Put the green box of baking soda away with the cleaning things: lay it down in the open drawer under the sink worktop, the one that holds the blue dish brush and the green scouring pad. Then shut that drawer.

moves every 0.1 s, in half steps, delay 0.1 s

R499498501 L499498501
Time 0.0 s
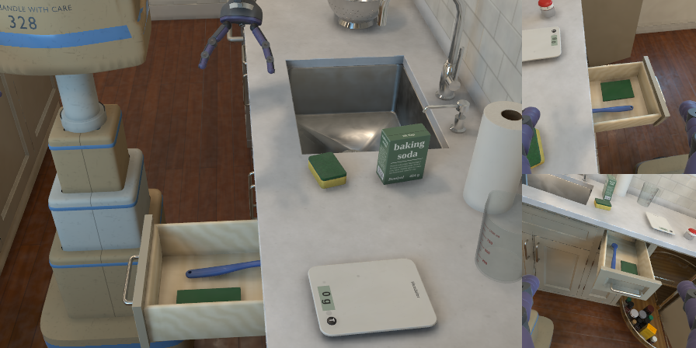C539 R349677532592540495507472404126t500426646i500574647e249672570 L485664546491567426400495507126t500575646i500426647e501616652

R499502501 L500502503e492484500
R499516501e500516500 L500514503e483478502
R497532503e499532501 L497530503e483496502
R497546503e497542503 L497544503e489518500
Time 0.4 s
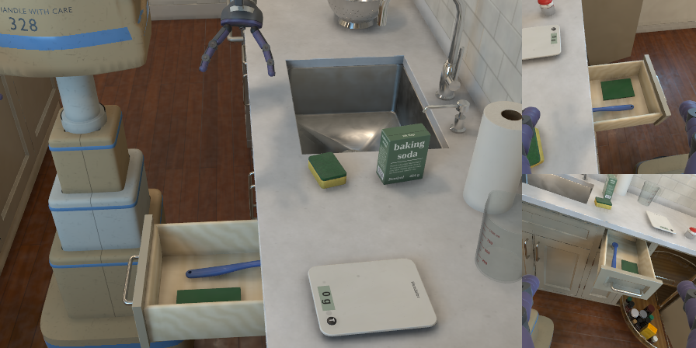C539 R349680532592540495507472404126t500426646i500574647e250673570 L486666546491567426400495507126t500575646i500426647e499613653

R500552503e498548504 L499552501e490522498
R500544503e500544500 L500544503e489518497
R500538503e500540500 L500538503e486514497
R497538503e499540499 L498536504e485510495
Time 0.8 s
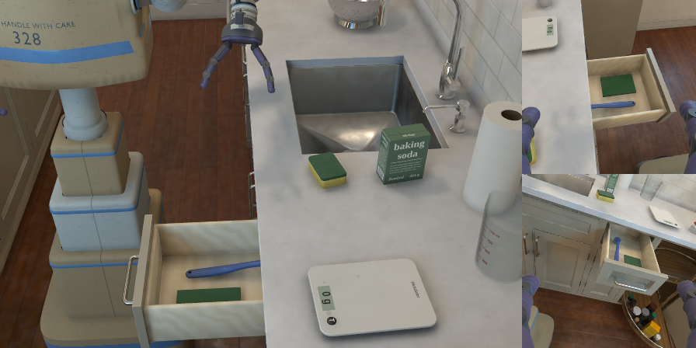C539 R349690532592540495507472404126t500426646i500574647e249682570 L486677546491567426400495507126t500575646i500426647e497617652

R499534501e499538499 L497534503e480502491
R499526501e500534494 L499526501e473498492
Re499520493 L499512501e476492492
Le487492495
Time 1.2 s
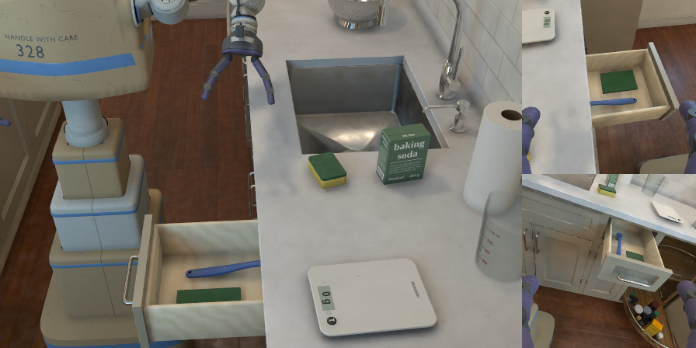C539 R349697532592540495507472404126t500426646i500574647e249690570 L485684546491567426400495507126t500575646i500426647e492618651

hold
hold
R500500503 L500498503
L501498501t500496500i500504500
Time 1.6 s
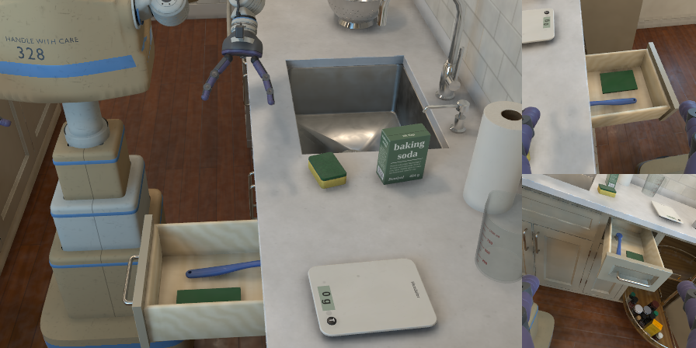C539 R349697532592540495507472404126t500426646i500574647e249691569 L485684546491567426400495507126t500575646i500426647e490616651

L510500505501492507500t500493503i500511504e508514506
L520502506501482516500t500497500i500503500e515530510
L532504508502476523500t500493502i500512503e521542513
L541506508503470530500t500501498i500497498e518536510
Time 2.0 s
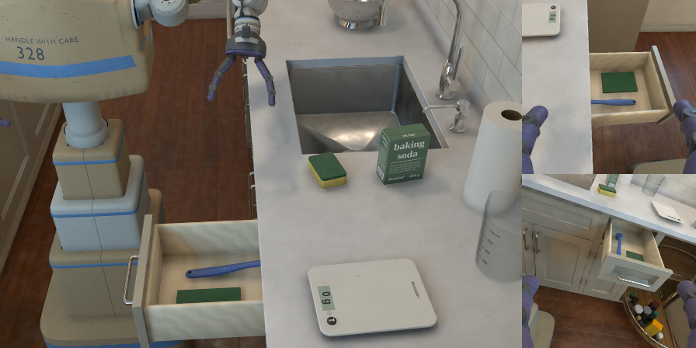C539 R349697532592540495507472404126t500426646i500574647e249691570 L488684546492567426401490502120t500569648i500433649e492620652

L546508509505464534500t500495501i500508502
L551510510503460538500t500504498i500494497
L553510510503458538500t500503499i500495498
L555508512503458538500
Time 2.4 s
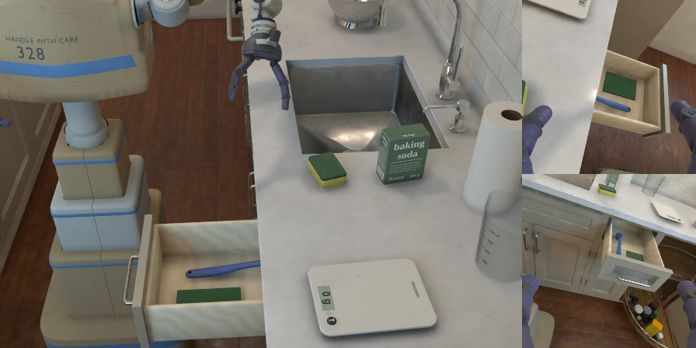C539 R349697532592540495507472404126t500426646i500574647e249691570 L499686548494566425411463474116t500568647i500435648e494625654

L555508512502456540500
L553508510502456540500
L553508510502458540500
L555510512500458541500
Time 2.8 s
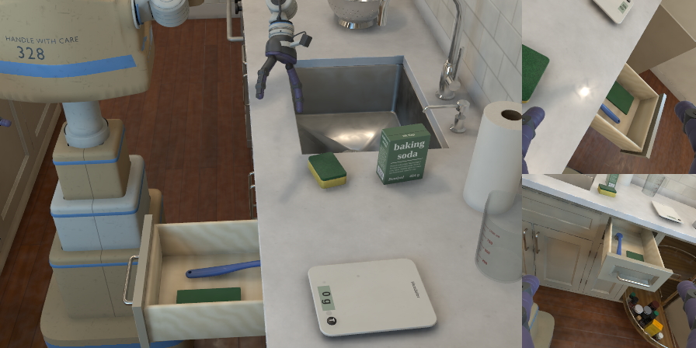C539 R349697532592540495507472404126t500426646i500574647e249691570 L509689549498566425434443451123t500571646i500430647e495627655

L556510510500456541500
L556508510500456541500
L553508510500456541500
L555508512499456540500
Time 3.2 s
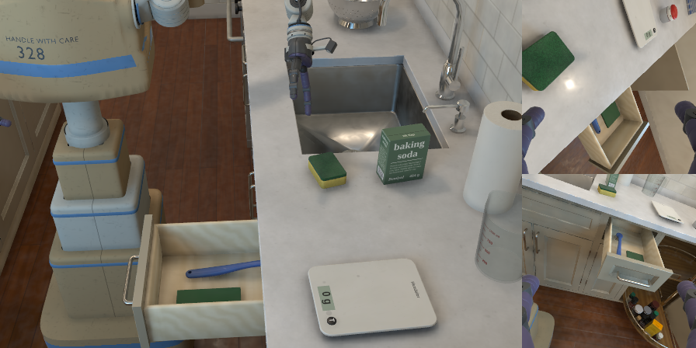C539 R349697532592540495507472404126t500426646i500574647e249691570 L523691551501566425477427435124t500571646i500430647e497631654

L553508510500458538500
L553508510499458540500
L553508510497458541500
L555508512496458539500
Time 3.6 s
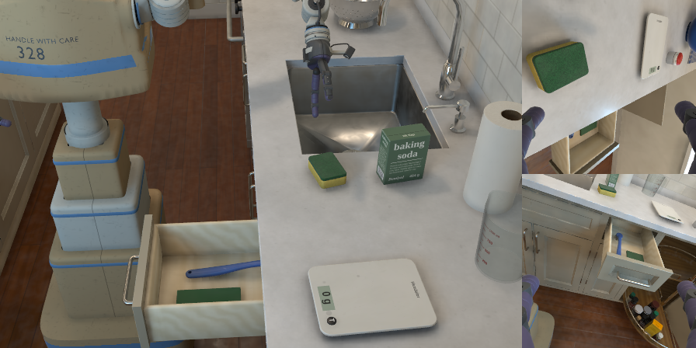C539 R349697532592540495507472404126t500426646i500574647e249691570 L535694553504566425519426435124t500571646i500430647e500634652

L555508512497456538500
L553508510497456538500
L552508509496458539500
L553508510494458541500
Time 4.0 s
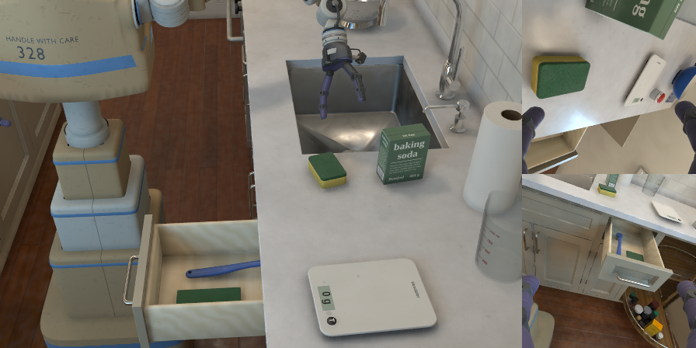C539 R349697532592540495507472404126t500426646i500574647e249691570 L547696555508566426558436449124t500571646i500430647e503638650

L553508510496458539500
L553508510496458539500
L553506510495456538500
L552508512495458538500
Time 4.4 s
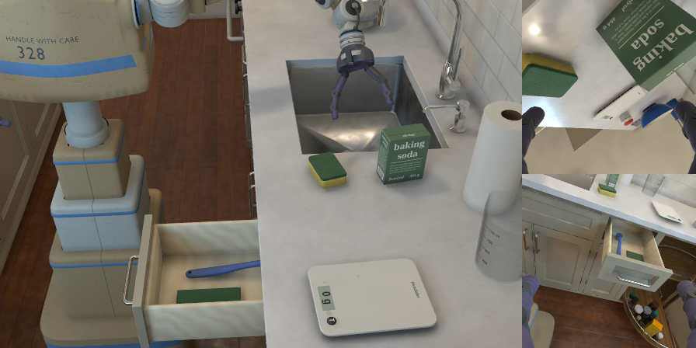C539 R349697532592540495507472404126t500426646i500574647e249691570 L559699557510566426586457474124t500571646i500430647e506642645

L553508510493458539500
L552508509492458538500
L545506510495464532500
L539504510495468530500
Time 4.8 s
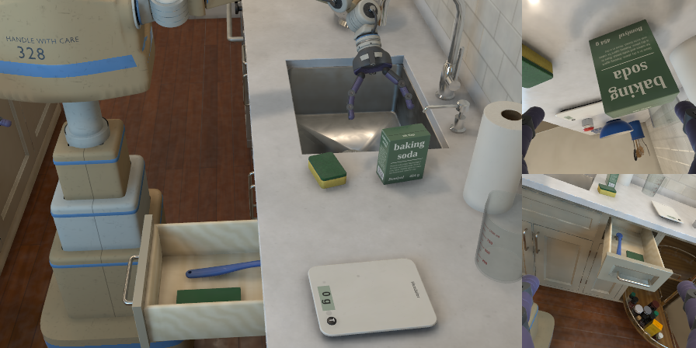C539 R349697532592540495507472404126t500426646i500574647e249691570 L569701558513566426598480500124t500571646i500430647e509647640

L531504507495472524500
L524502505495478518500
L513498505498488510500
hold
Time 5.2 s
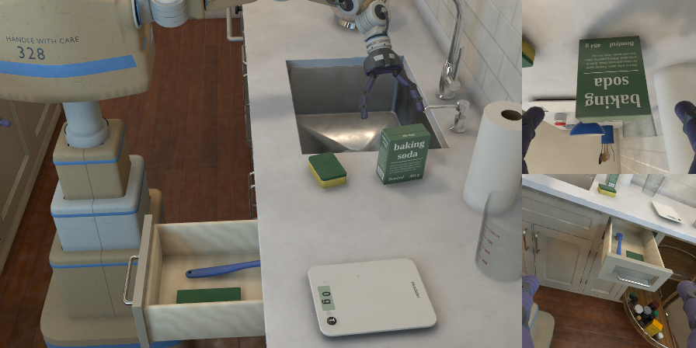C539 R349697532592540495507472404126t500426646i500574647e249691570 L577703560516566426598500521124t500571646i500430647e511649634

L499496501
hold
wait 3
L497494503
L496492504
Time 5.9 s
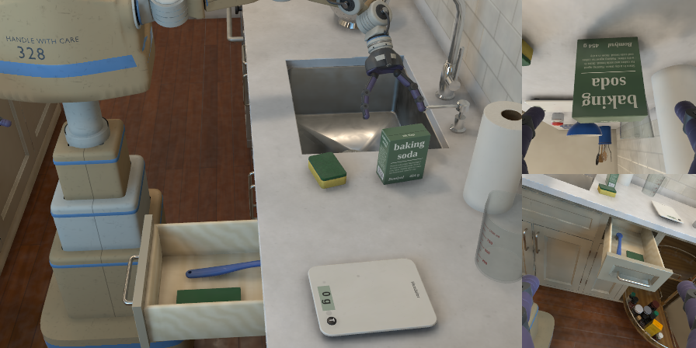C539 R349697532592540495507472404126t500426646i500574647e249691570 L577702560516566427598500522124t500571646i500430647e512649633

hold
hold
hold
L500508492
L502520479
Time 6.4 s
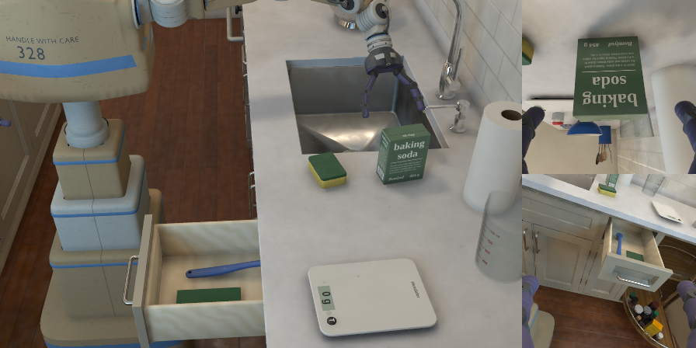C539 R349697532592540495507472404126t500426646i500574647e249691570 L577702560516566427598500522124t500571646i500430647e511649633

L504532463
L509538456
L509542454
L509542456t500494500i500505500
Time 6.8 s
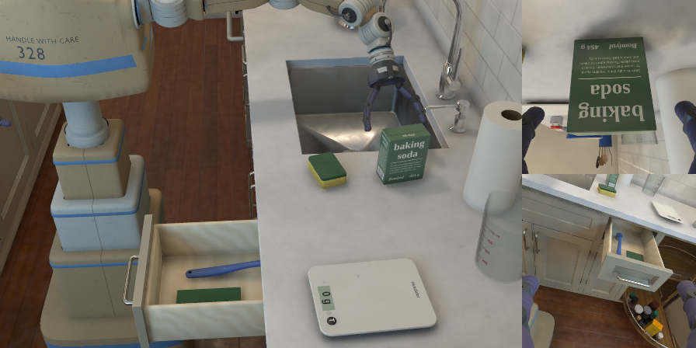C539 R349697532592540495507472404126t500426646i500574647e249691570 L578709553516566427598500521124t500571646i500430647e513653626

L505532465
L504524472t500495500i500505500
L504516477t500497500i500505500
L501514480
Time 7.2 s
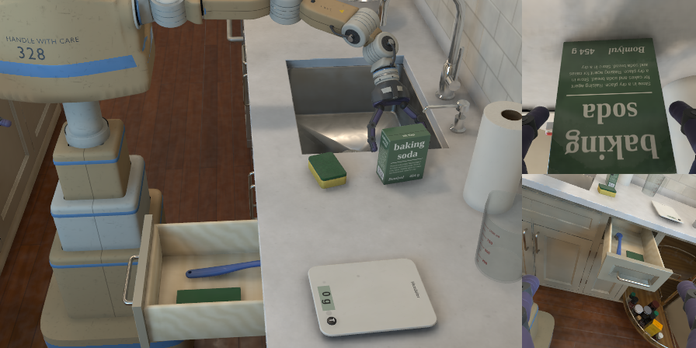C539 R349697532592540495507472404126t500426646i500574647e249691570 L580717545516566427598500521113t500565646i500435647e514658616

L499508490t500498500
Li500504501
Lt500493502i500514502
Lt500499501i500504501
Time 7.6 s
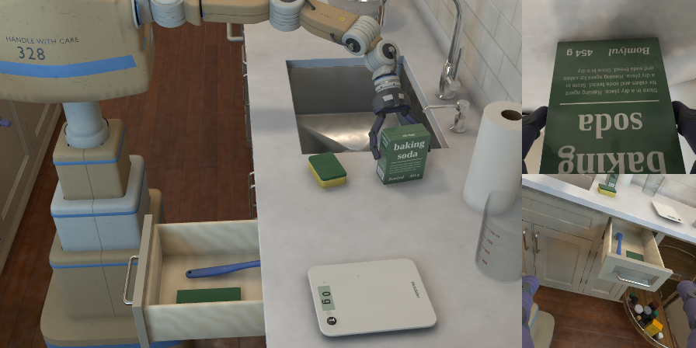C539 R349697532592540495507472404126t500426646i500574647e249691570 L581719542516566427598500522106t500562646i500439647e514660613

Lt500490501i500516501
L499496501t500480500i500530498
Lt500472499i500542495
hold
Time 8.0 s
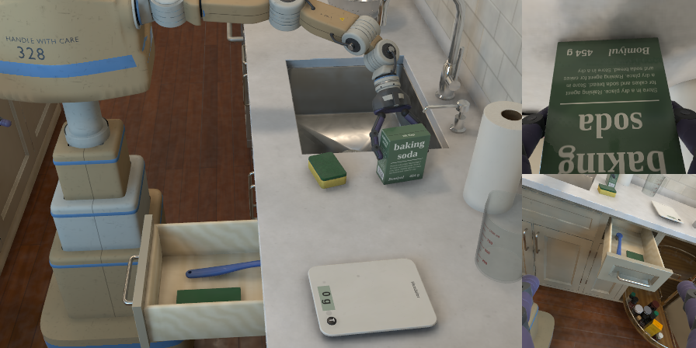C539 R349697532592540495507472404126t500426646i500574647e249691570 L581719542516566427598500522096t500558647i500445648e514660613

Lt500472498i500544493
hold
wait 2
L500478503
L499460501e497494465
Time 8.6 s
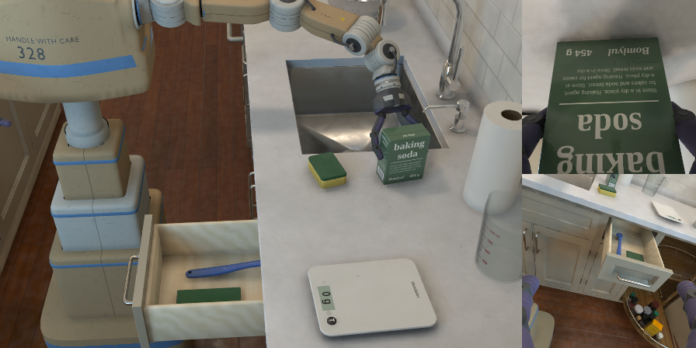C539 R349697532592540495507472404126t500426646i500574647e249691570 L581719542516566427598500522093t500556647i500446648e514660612

L490442498500502497500e496482455
L483430497502504496500e494468453
L475434494500508494500e498472486
L462446486502514487500
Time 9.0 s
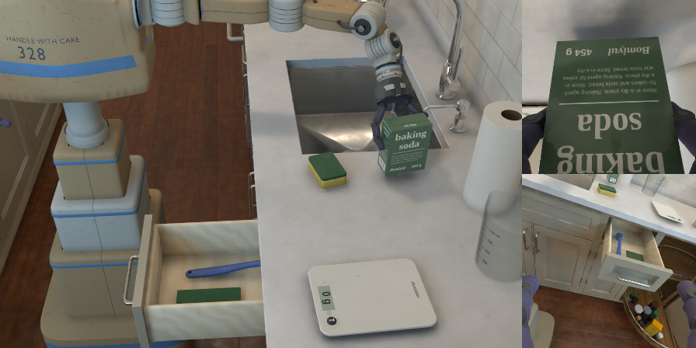C539 R349697532592540495507472404126t500426646i500574647e248691570 L581710541516567427598499521093t500556647i500446648e513656605

L454456483505518482500
L444460478505522476500
L423468465507532469500
L408474455507540463500
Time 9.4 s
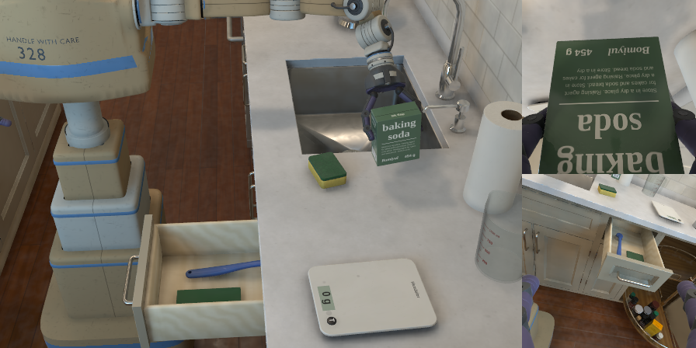C539 R349697532592540495507472404126t500426646i500574647e248691570 L572702537516567428599486509093t500556647i500446648e514657616

L403480452508542462500
L400488451508542459500
L401492453508544459500
L402496454510544461500
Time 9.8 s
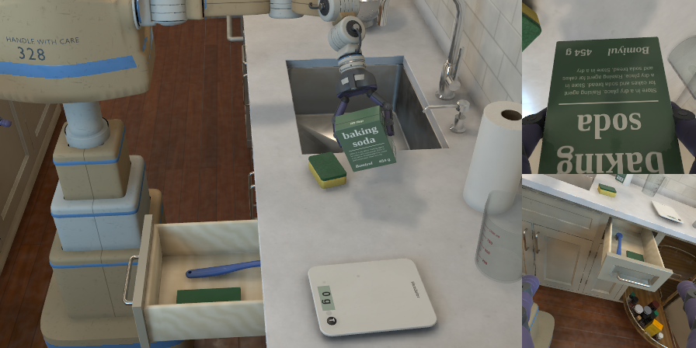C539 R349697532592540495507472404126t500426646i500574647e248691570 L556699528515568428591463483093t500556647i500446648e514659623

L404494453508544462500
L401496453510544461500
L400496451508544459500
L401496453508544459500
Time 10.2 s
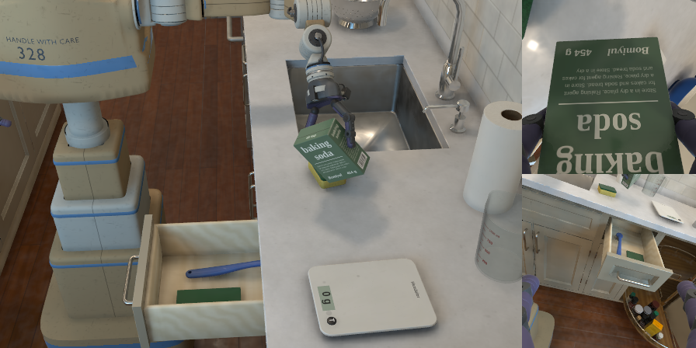C539 R349697532592540495507472404126t500426646i500574647e249691570 L536699518513569429567441455093t500555647i500445648e514658619

L405498454508544462500
L409500456507542463500
L411502457505542462500
L412506459507544461500
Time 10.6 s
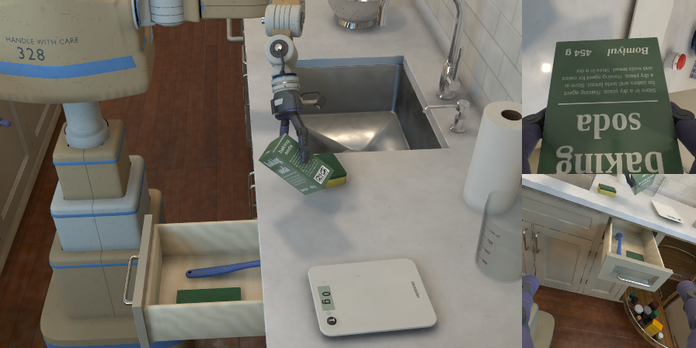C539 R349697532592540495507472404126t500426646i500574647e249691570 L514700506511570430525430433093t500555647i500445648e514655609

L414508460507544461500e485484432
L418512462507544461500e482482432
L421514462507544461500
L425520466505544462500
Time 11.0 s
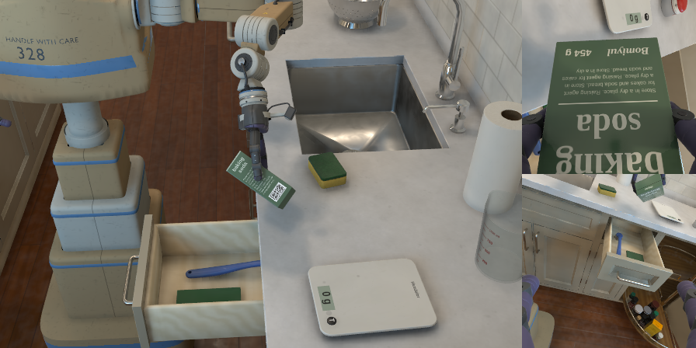C539 R349697532592540495507472404126t500426646i500574647e249691570 L498703498509571431488432428093t500555647i500445648e511652595

L429526468505544462500
L434530471505544462500
L437534471505544462500
L444540476505544462500
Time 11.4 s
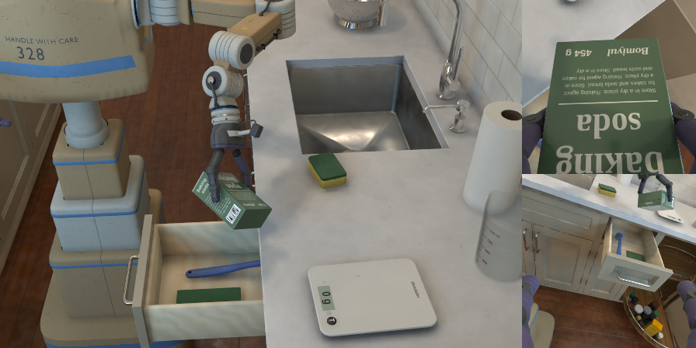C539 R349697532592540495507472404126t500426646i500574647e249691570 L483709490507573432447445436093t500555647i500445648e506652582

L450546479505544462500
L460554483504544463500
L466566488504544463500e476518465
L478572491504544463500e475520471
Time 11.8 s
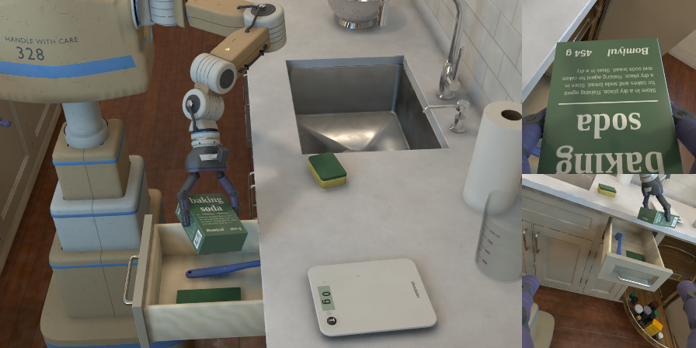C539 R349697532592540495507472404126t500426646i500574647e248691570 L472719484506574433417467456093t500555647i500445648e500655572

L483570494503542465500
L487564498502536470500
L492546500501526480500e484512482
L496526501500516489500
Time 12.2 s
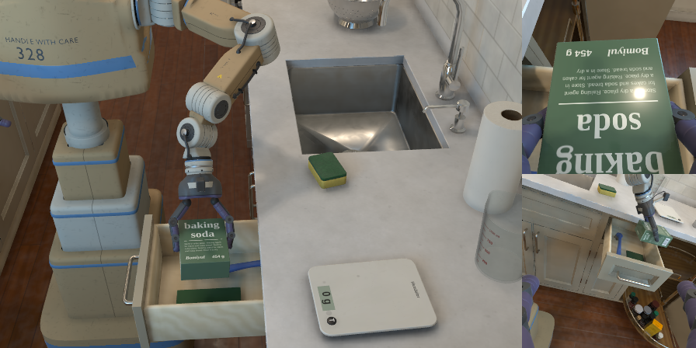C539 R349697532592540495507472404126t500426646i500574647e248691570 L466736481504575434401495487093t500555647i500445648e496659567

L499508501
hold
L498496504500500500500
L498494504
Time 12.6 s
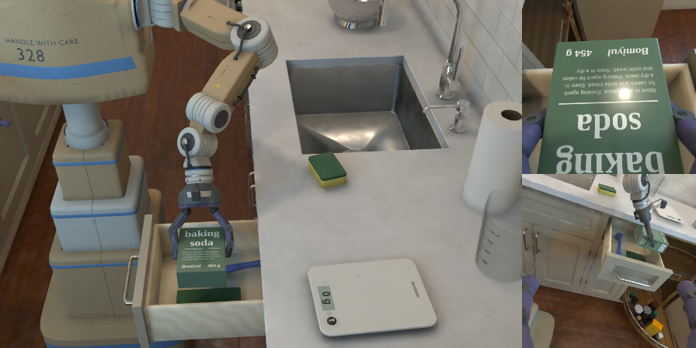C539 R349697532592540495507472404126t500426646i500574647e248691570 L466741481504575434400500494093t500555647i500445648e495660566

hold
L500500503
L500518503499498499500
L500542503
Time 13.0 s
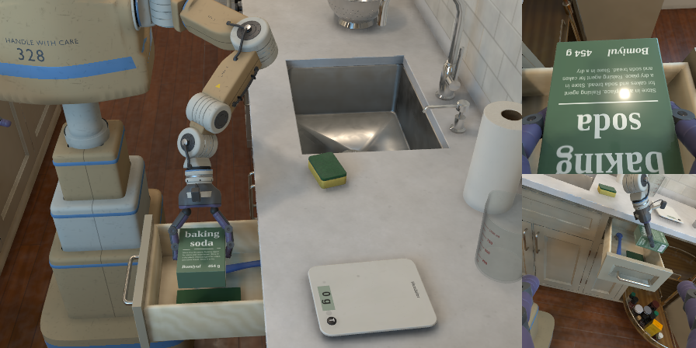C539 R349697532592540495507472404126t500426646i500574647e248691570 L466742481504575434400500494093t500555647i500445648e495660566

L500564503
L501576504
L501584504
L500578503
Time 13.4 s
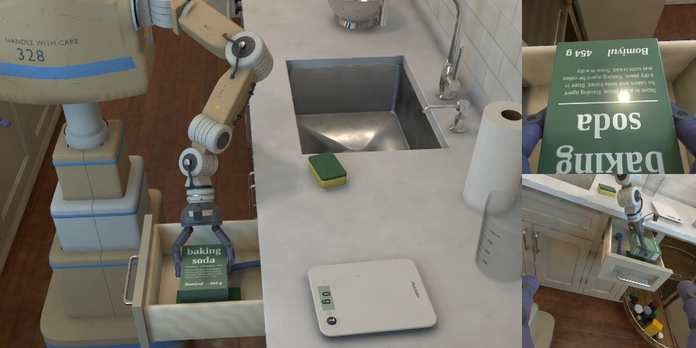C539 R349697532592540495507472404126t500426646i500574647e248691570 L466757481505575434400501494093t500556647i500446648e492667563

L498560504
L500542506
L501526504
L500518503
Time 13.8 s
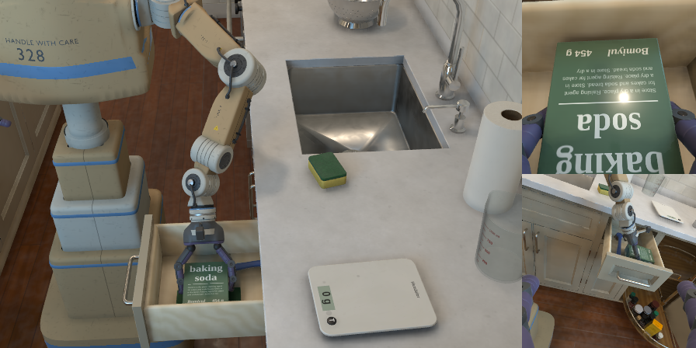C539 R349697532592540495507472404126t500426646i500574647e248691570 L466769481505575434400501494093t500555647i500445648e488676562

L500514503
L500510503
L498506504
hold
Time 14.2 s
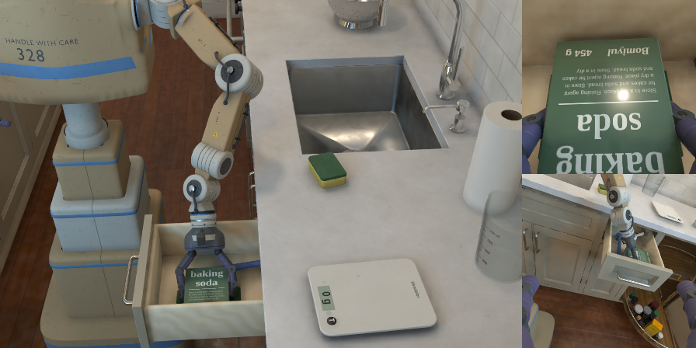C539 R349697532592540495507472404126t500426646i500574647e248691570 L466773481505575434400501494093t500556646i500446648e486679561

hold
L499498501t500483501i500527499
L500494503t500497500i500505500
L500480506t500502500i500498500
L498462507497500500500t500504500i500497500
L500436511t500509500i500492501
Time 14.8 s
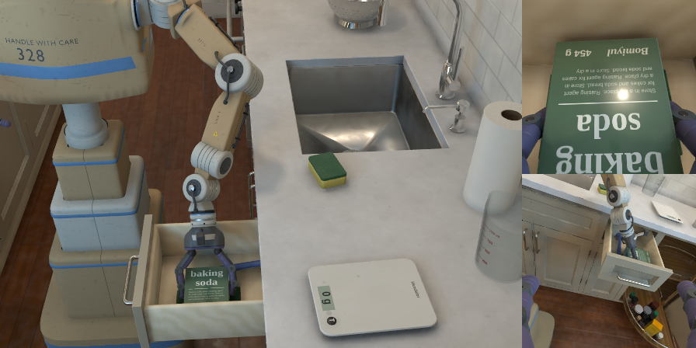C539 R349697532592540495507472404126t500426646i500574647e249691570 L466772482505575434400501494097t500557646i500444647e486679562

L499418517496500498500t500517499i500483499
L492408518496500498500t500514499
L481408518494498500500t500508500
L456420517496496501500t500502500i500498500
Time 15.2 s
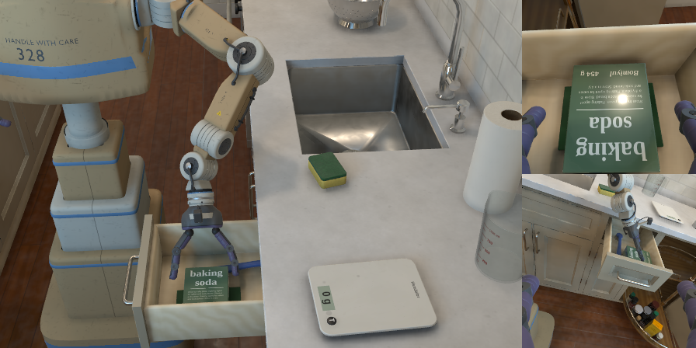C539 R349697532592540495507472404126t500426646i500574647e248691570 L465757484505573432400501494126t500573646i500428647e493670565

L432434518497494500500
L409454517499494499500
L395466516497492500500
L391480515497492500500
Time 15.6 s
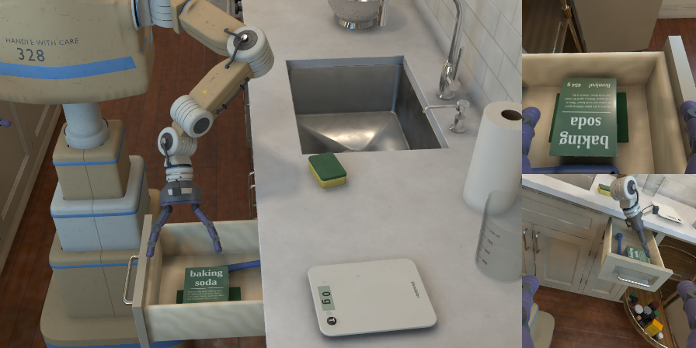C539 R349697532592540495507472404126t500426646i500574647e249691570 L453743487507571430400500491126t500575646i500426647e491665562

L388486515499492499500
L389490513499490499500
L389492513499490499500e366516447
L386496516497490500500e356500454
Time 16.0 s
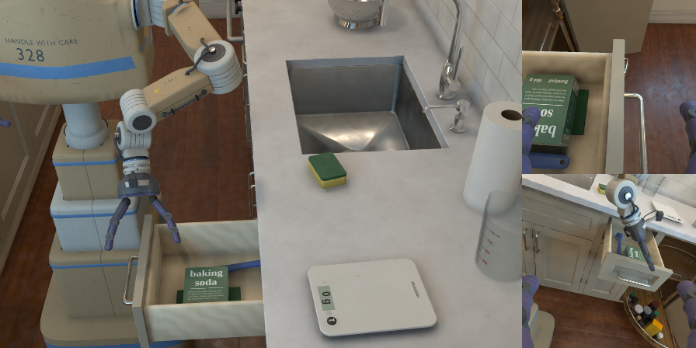C539 R349697532592540495507472404126t500426646i500574647e249691569 L430740490511570429401500485126t500575646i500426647e472668550

L389500516497490500500e347484468
L398512514497490497500e346482482
L410524513497490497500e360494500
L452546510497492500500e413518510
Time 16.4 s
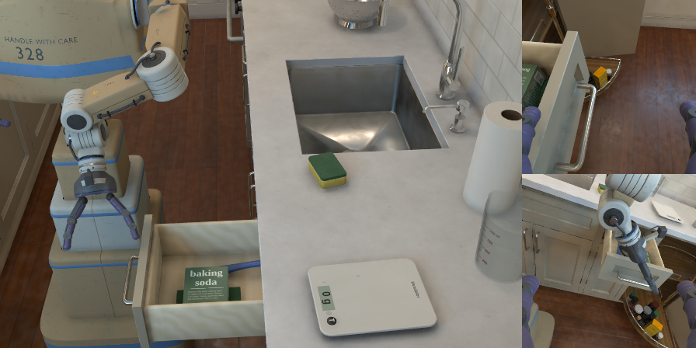C539 R348697532592540495507472404126t500426646i500574647e249691570 L407741492516568429402500479126t500575646i500426647e441666543

L487562507499494501500e461538511
L510558505e497544508
L514540503
L511520503500500500500
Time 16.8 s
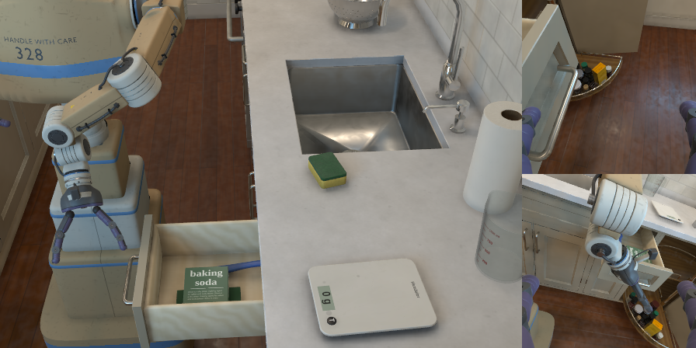C539 R348697532592540495507472404126t500426646i500574647e249691570 L401751493519567429403500474126t500575646i500426647e430672544

hold
hold
hold
hold
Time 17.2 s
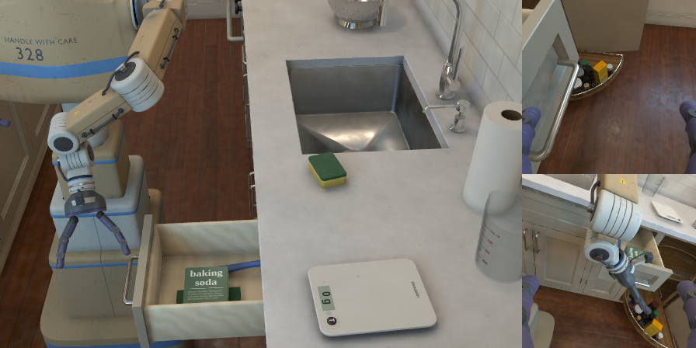C539 R348697532592540495507472404126t500426646i500574647e249691570 L402755493520567429403500474126t500575646i500426647e431674545

hold
L503498503
L506498503
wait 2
L503496503
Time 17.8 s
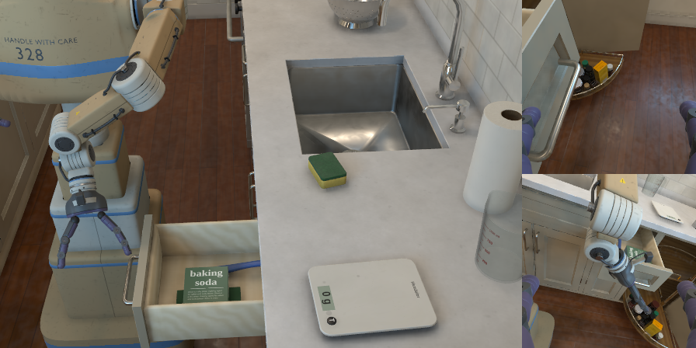C539 R348697532592540495507472404126t500426646i500574647e249691570 L403756493519567429403500474126t500575646i500426647e431674545

hold
L507496502500498500500
L518498499499494501500
L528498498499492501500
L537496498499490499500
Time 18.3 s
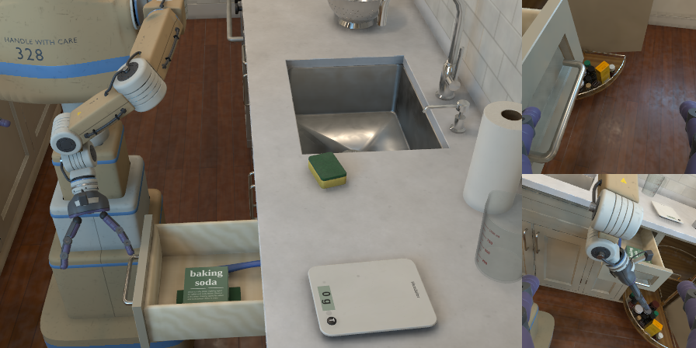C539 R348697532592540495507472404126t500426646i500574647e249691570 L405756493521567429404500471126t500575646i500426647e432674544

L545494496499488499500
L558496495497484500500
L578498493497482500500i500494498
L592500493499480499500i500491496
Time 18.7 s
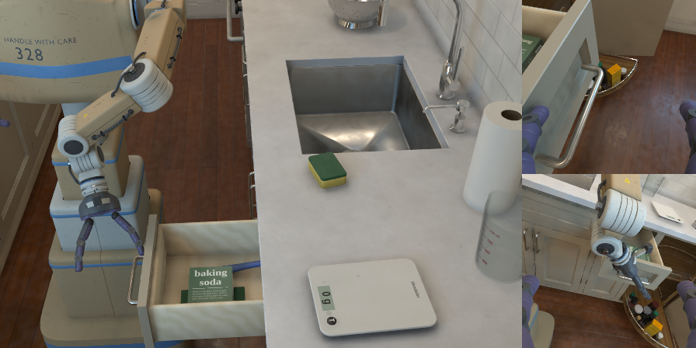C539 R348697532592540495507472404126t500426646i500574647e249691570 L415755492528566431407499462124t500575646i500434649e436674544

L596500492499478499500i500489496
L596498492499476499500i500488495
L596498495497476497500i500487495
L596498495497476497500i500486494
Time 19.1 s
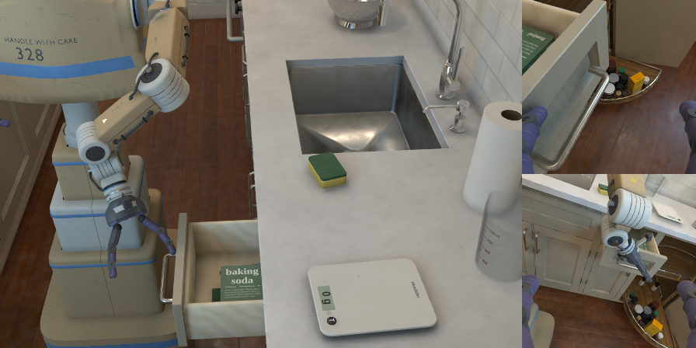C539 R348697532592540495507472404126t500426646i500574647e249691570 L434755489539565435415499448126t500575646i500432649e445674544

L596498495499476499500i500485494
L596496495499478499500i500485494
L598496496497478497500
L596496497497478497500i500488495
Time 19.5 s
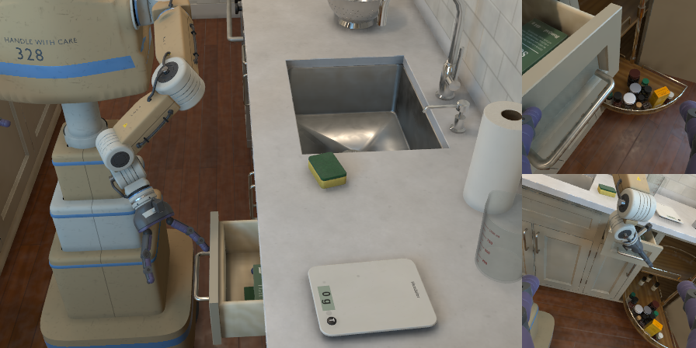C539 R348697532592540495507472404126t500426646i500574647e249691570 L453755488550564442424500435126t500575646i500426646e453674545

L596498497499478499500
L595498496500478497500i500492496
L596498495500478497500
L588498497499480499500i500495497
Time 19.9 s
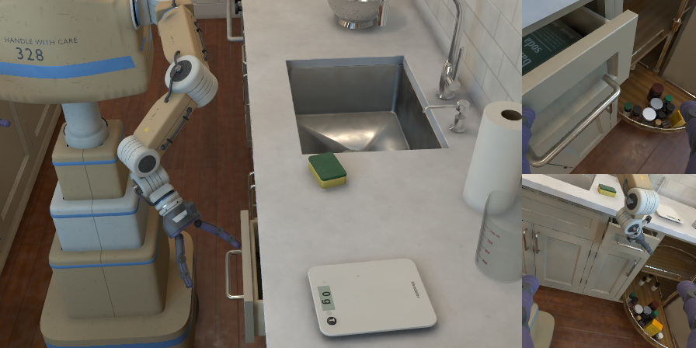C539 R348697532592540495507472404126t500426646i500574647e249691570 L472755487560563450436500423126t500575646i500421645e460673547

L578498498499484499500i500497498
L558498500499488499500
L540498501499492499500i500499499
L527496502499496499500i500499500
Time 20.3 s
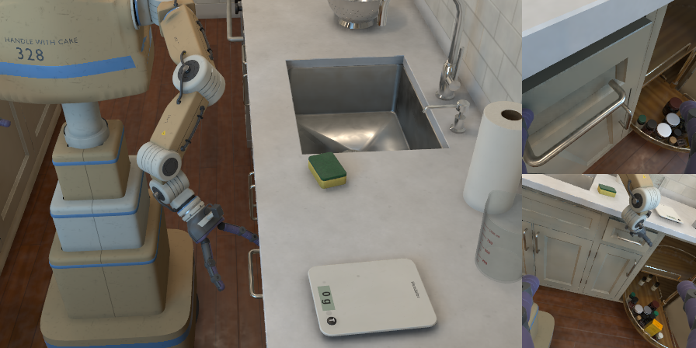C539 R349697532592540495507472404126t500426646i500574647e248691570 L486756486565562457445500416126t500575646i500421644e464674548

L521496502500496500500i500501501
L520496501500496500500i500502501
L517498501i500505502
Li500505502
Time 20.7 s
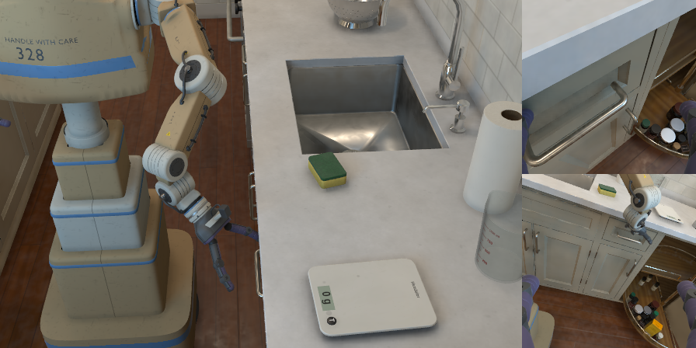C539 R348697532592540495507472404126t500426646i500574647e248691570 L490755486567562459448500415126t500575646i500421644e465674548

Li500506502
L511498500499502499500i500506503
Li500507503
Li500507503
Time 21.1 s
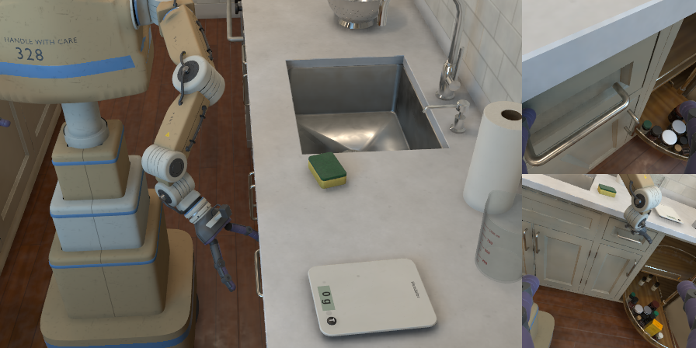C539 R348697532592540495507472404126t500426646i500574647e249691570 L490755486568562460450500414126t500575646i500423645e464674548

L504498502500506500500i500507503
L487494504500510500500i500507503
L463488504500516500500
L433480508501522501500i500499500
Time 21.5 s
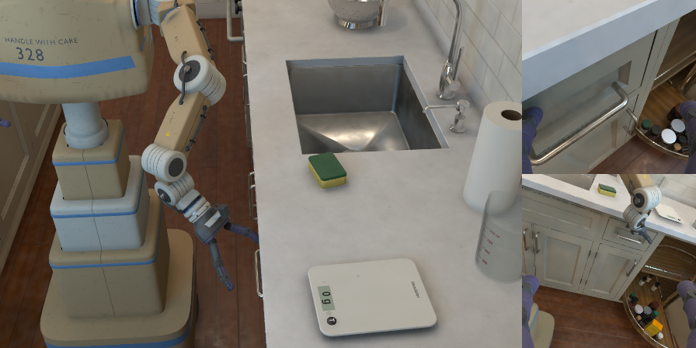C539 R349697532592540495507472404126t500426646i500574647e249691570 L489755486567562458447500415126t500575646i500429648e465674548

L413474510501524501500i500497499
L399472512501526501500
L395472511501528501500i500498499
L399474509501526501500
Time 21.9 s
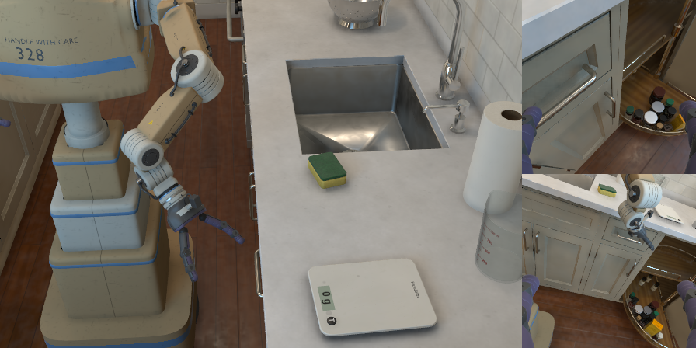C539 R348697532592540495507472404126t500426646i500574647e248691570 L470750487557563447432500426126t500575646i500427647e464670547

L418476509501522501500
L436482508503516500500e464478487
L457486507501510501500e464476490
L481492504500504500500
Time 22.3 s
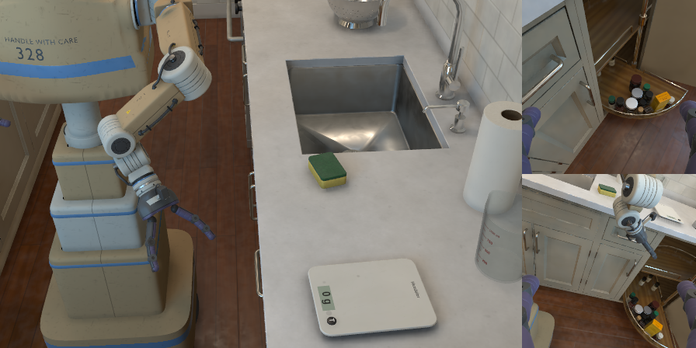C539 R348697532592540495507472404126t500426646i500574647e248691570 L453746488549564440422500437126t500575646i500426647e457667545

hold
hold
hold
hold
L500496503
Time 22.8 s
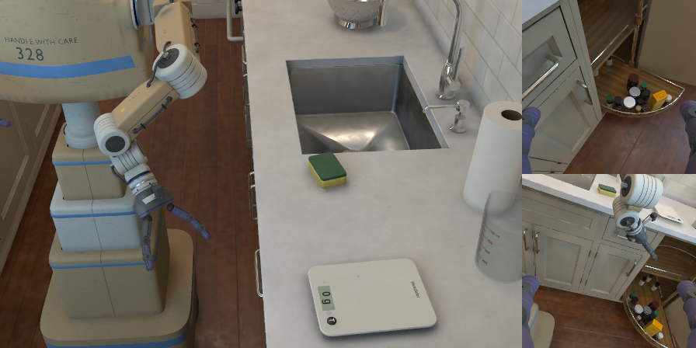C539 R348697532592540495507472404126t500426646i500574647e248691570 L452746488548564440422500438126t500575646i500426647e455665544

hold
hold
hold
hold
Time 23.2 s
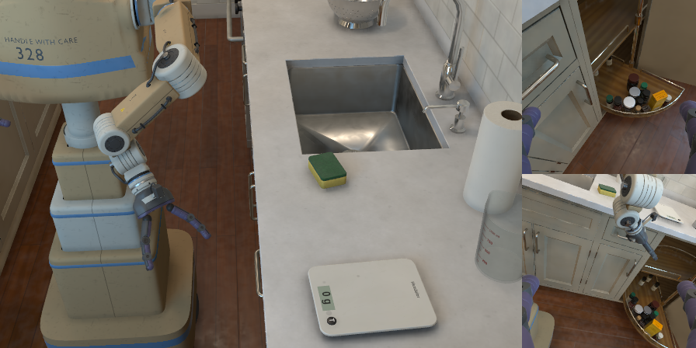C539 R348697532592540495507472404126t500426646i500574647e248691570 L452746488548564440422500438126t500575646i500426647e455665544

hold
hold
hold
hold
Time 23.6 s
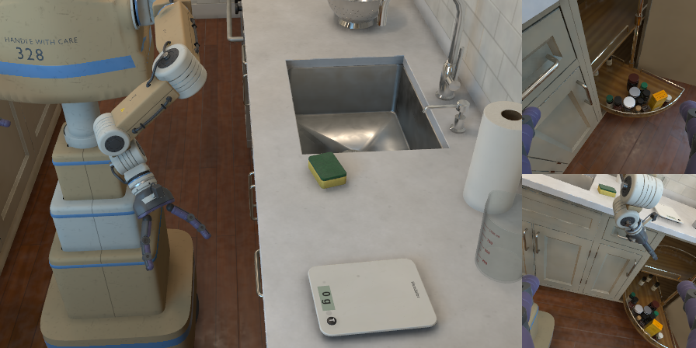C539 R348697532592540495507472404126t500426646i500574647e248691570 L452746488548564440422500438126t500575646i500426647e455665544

done
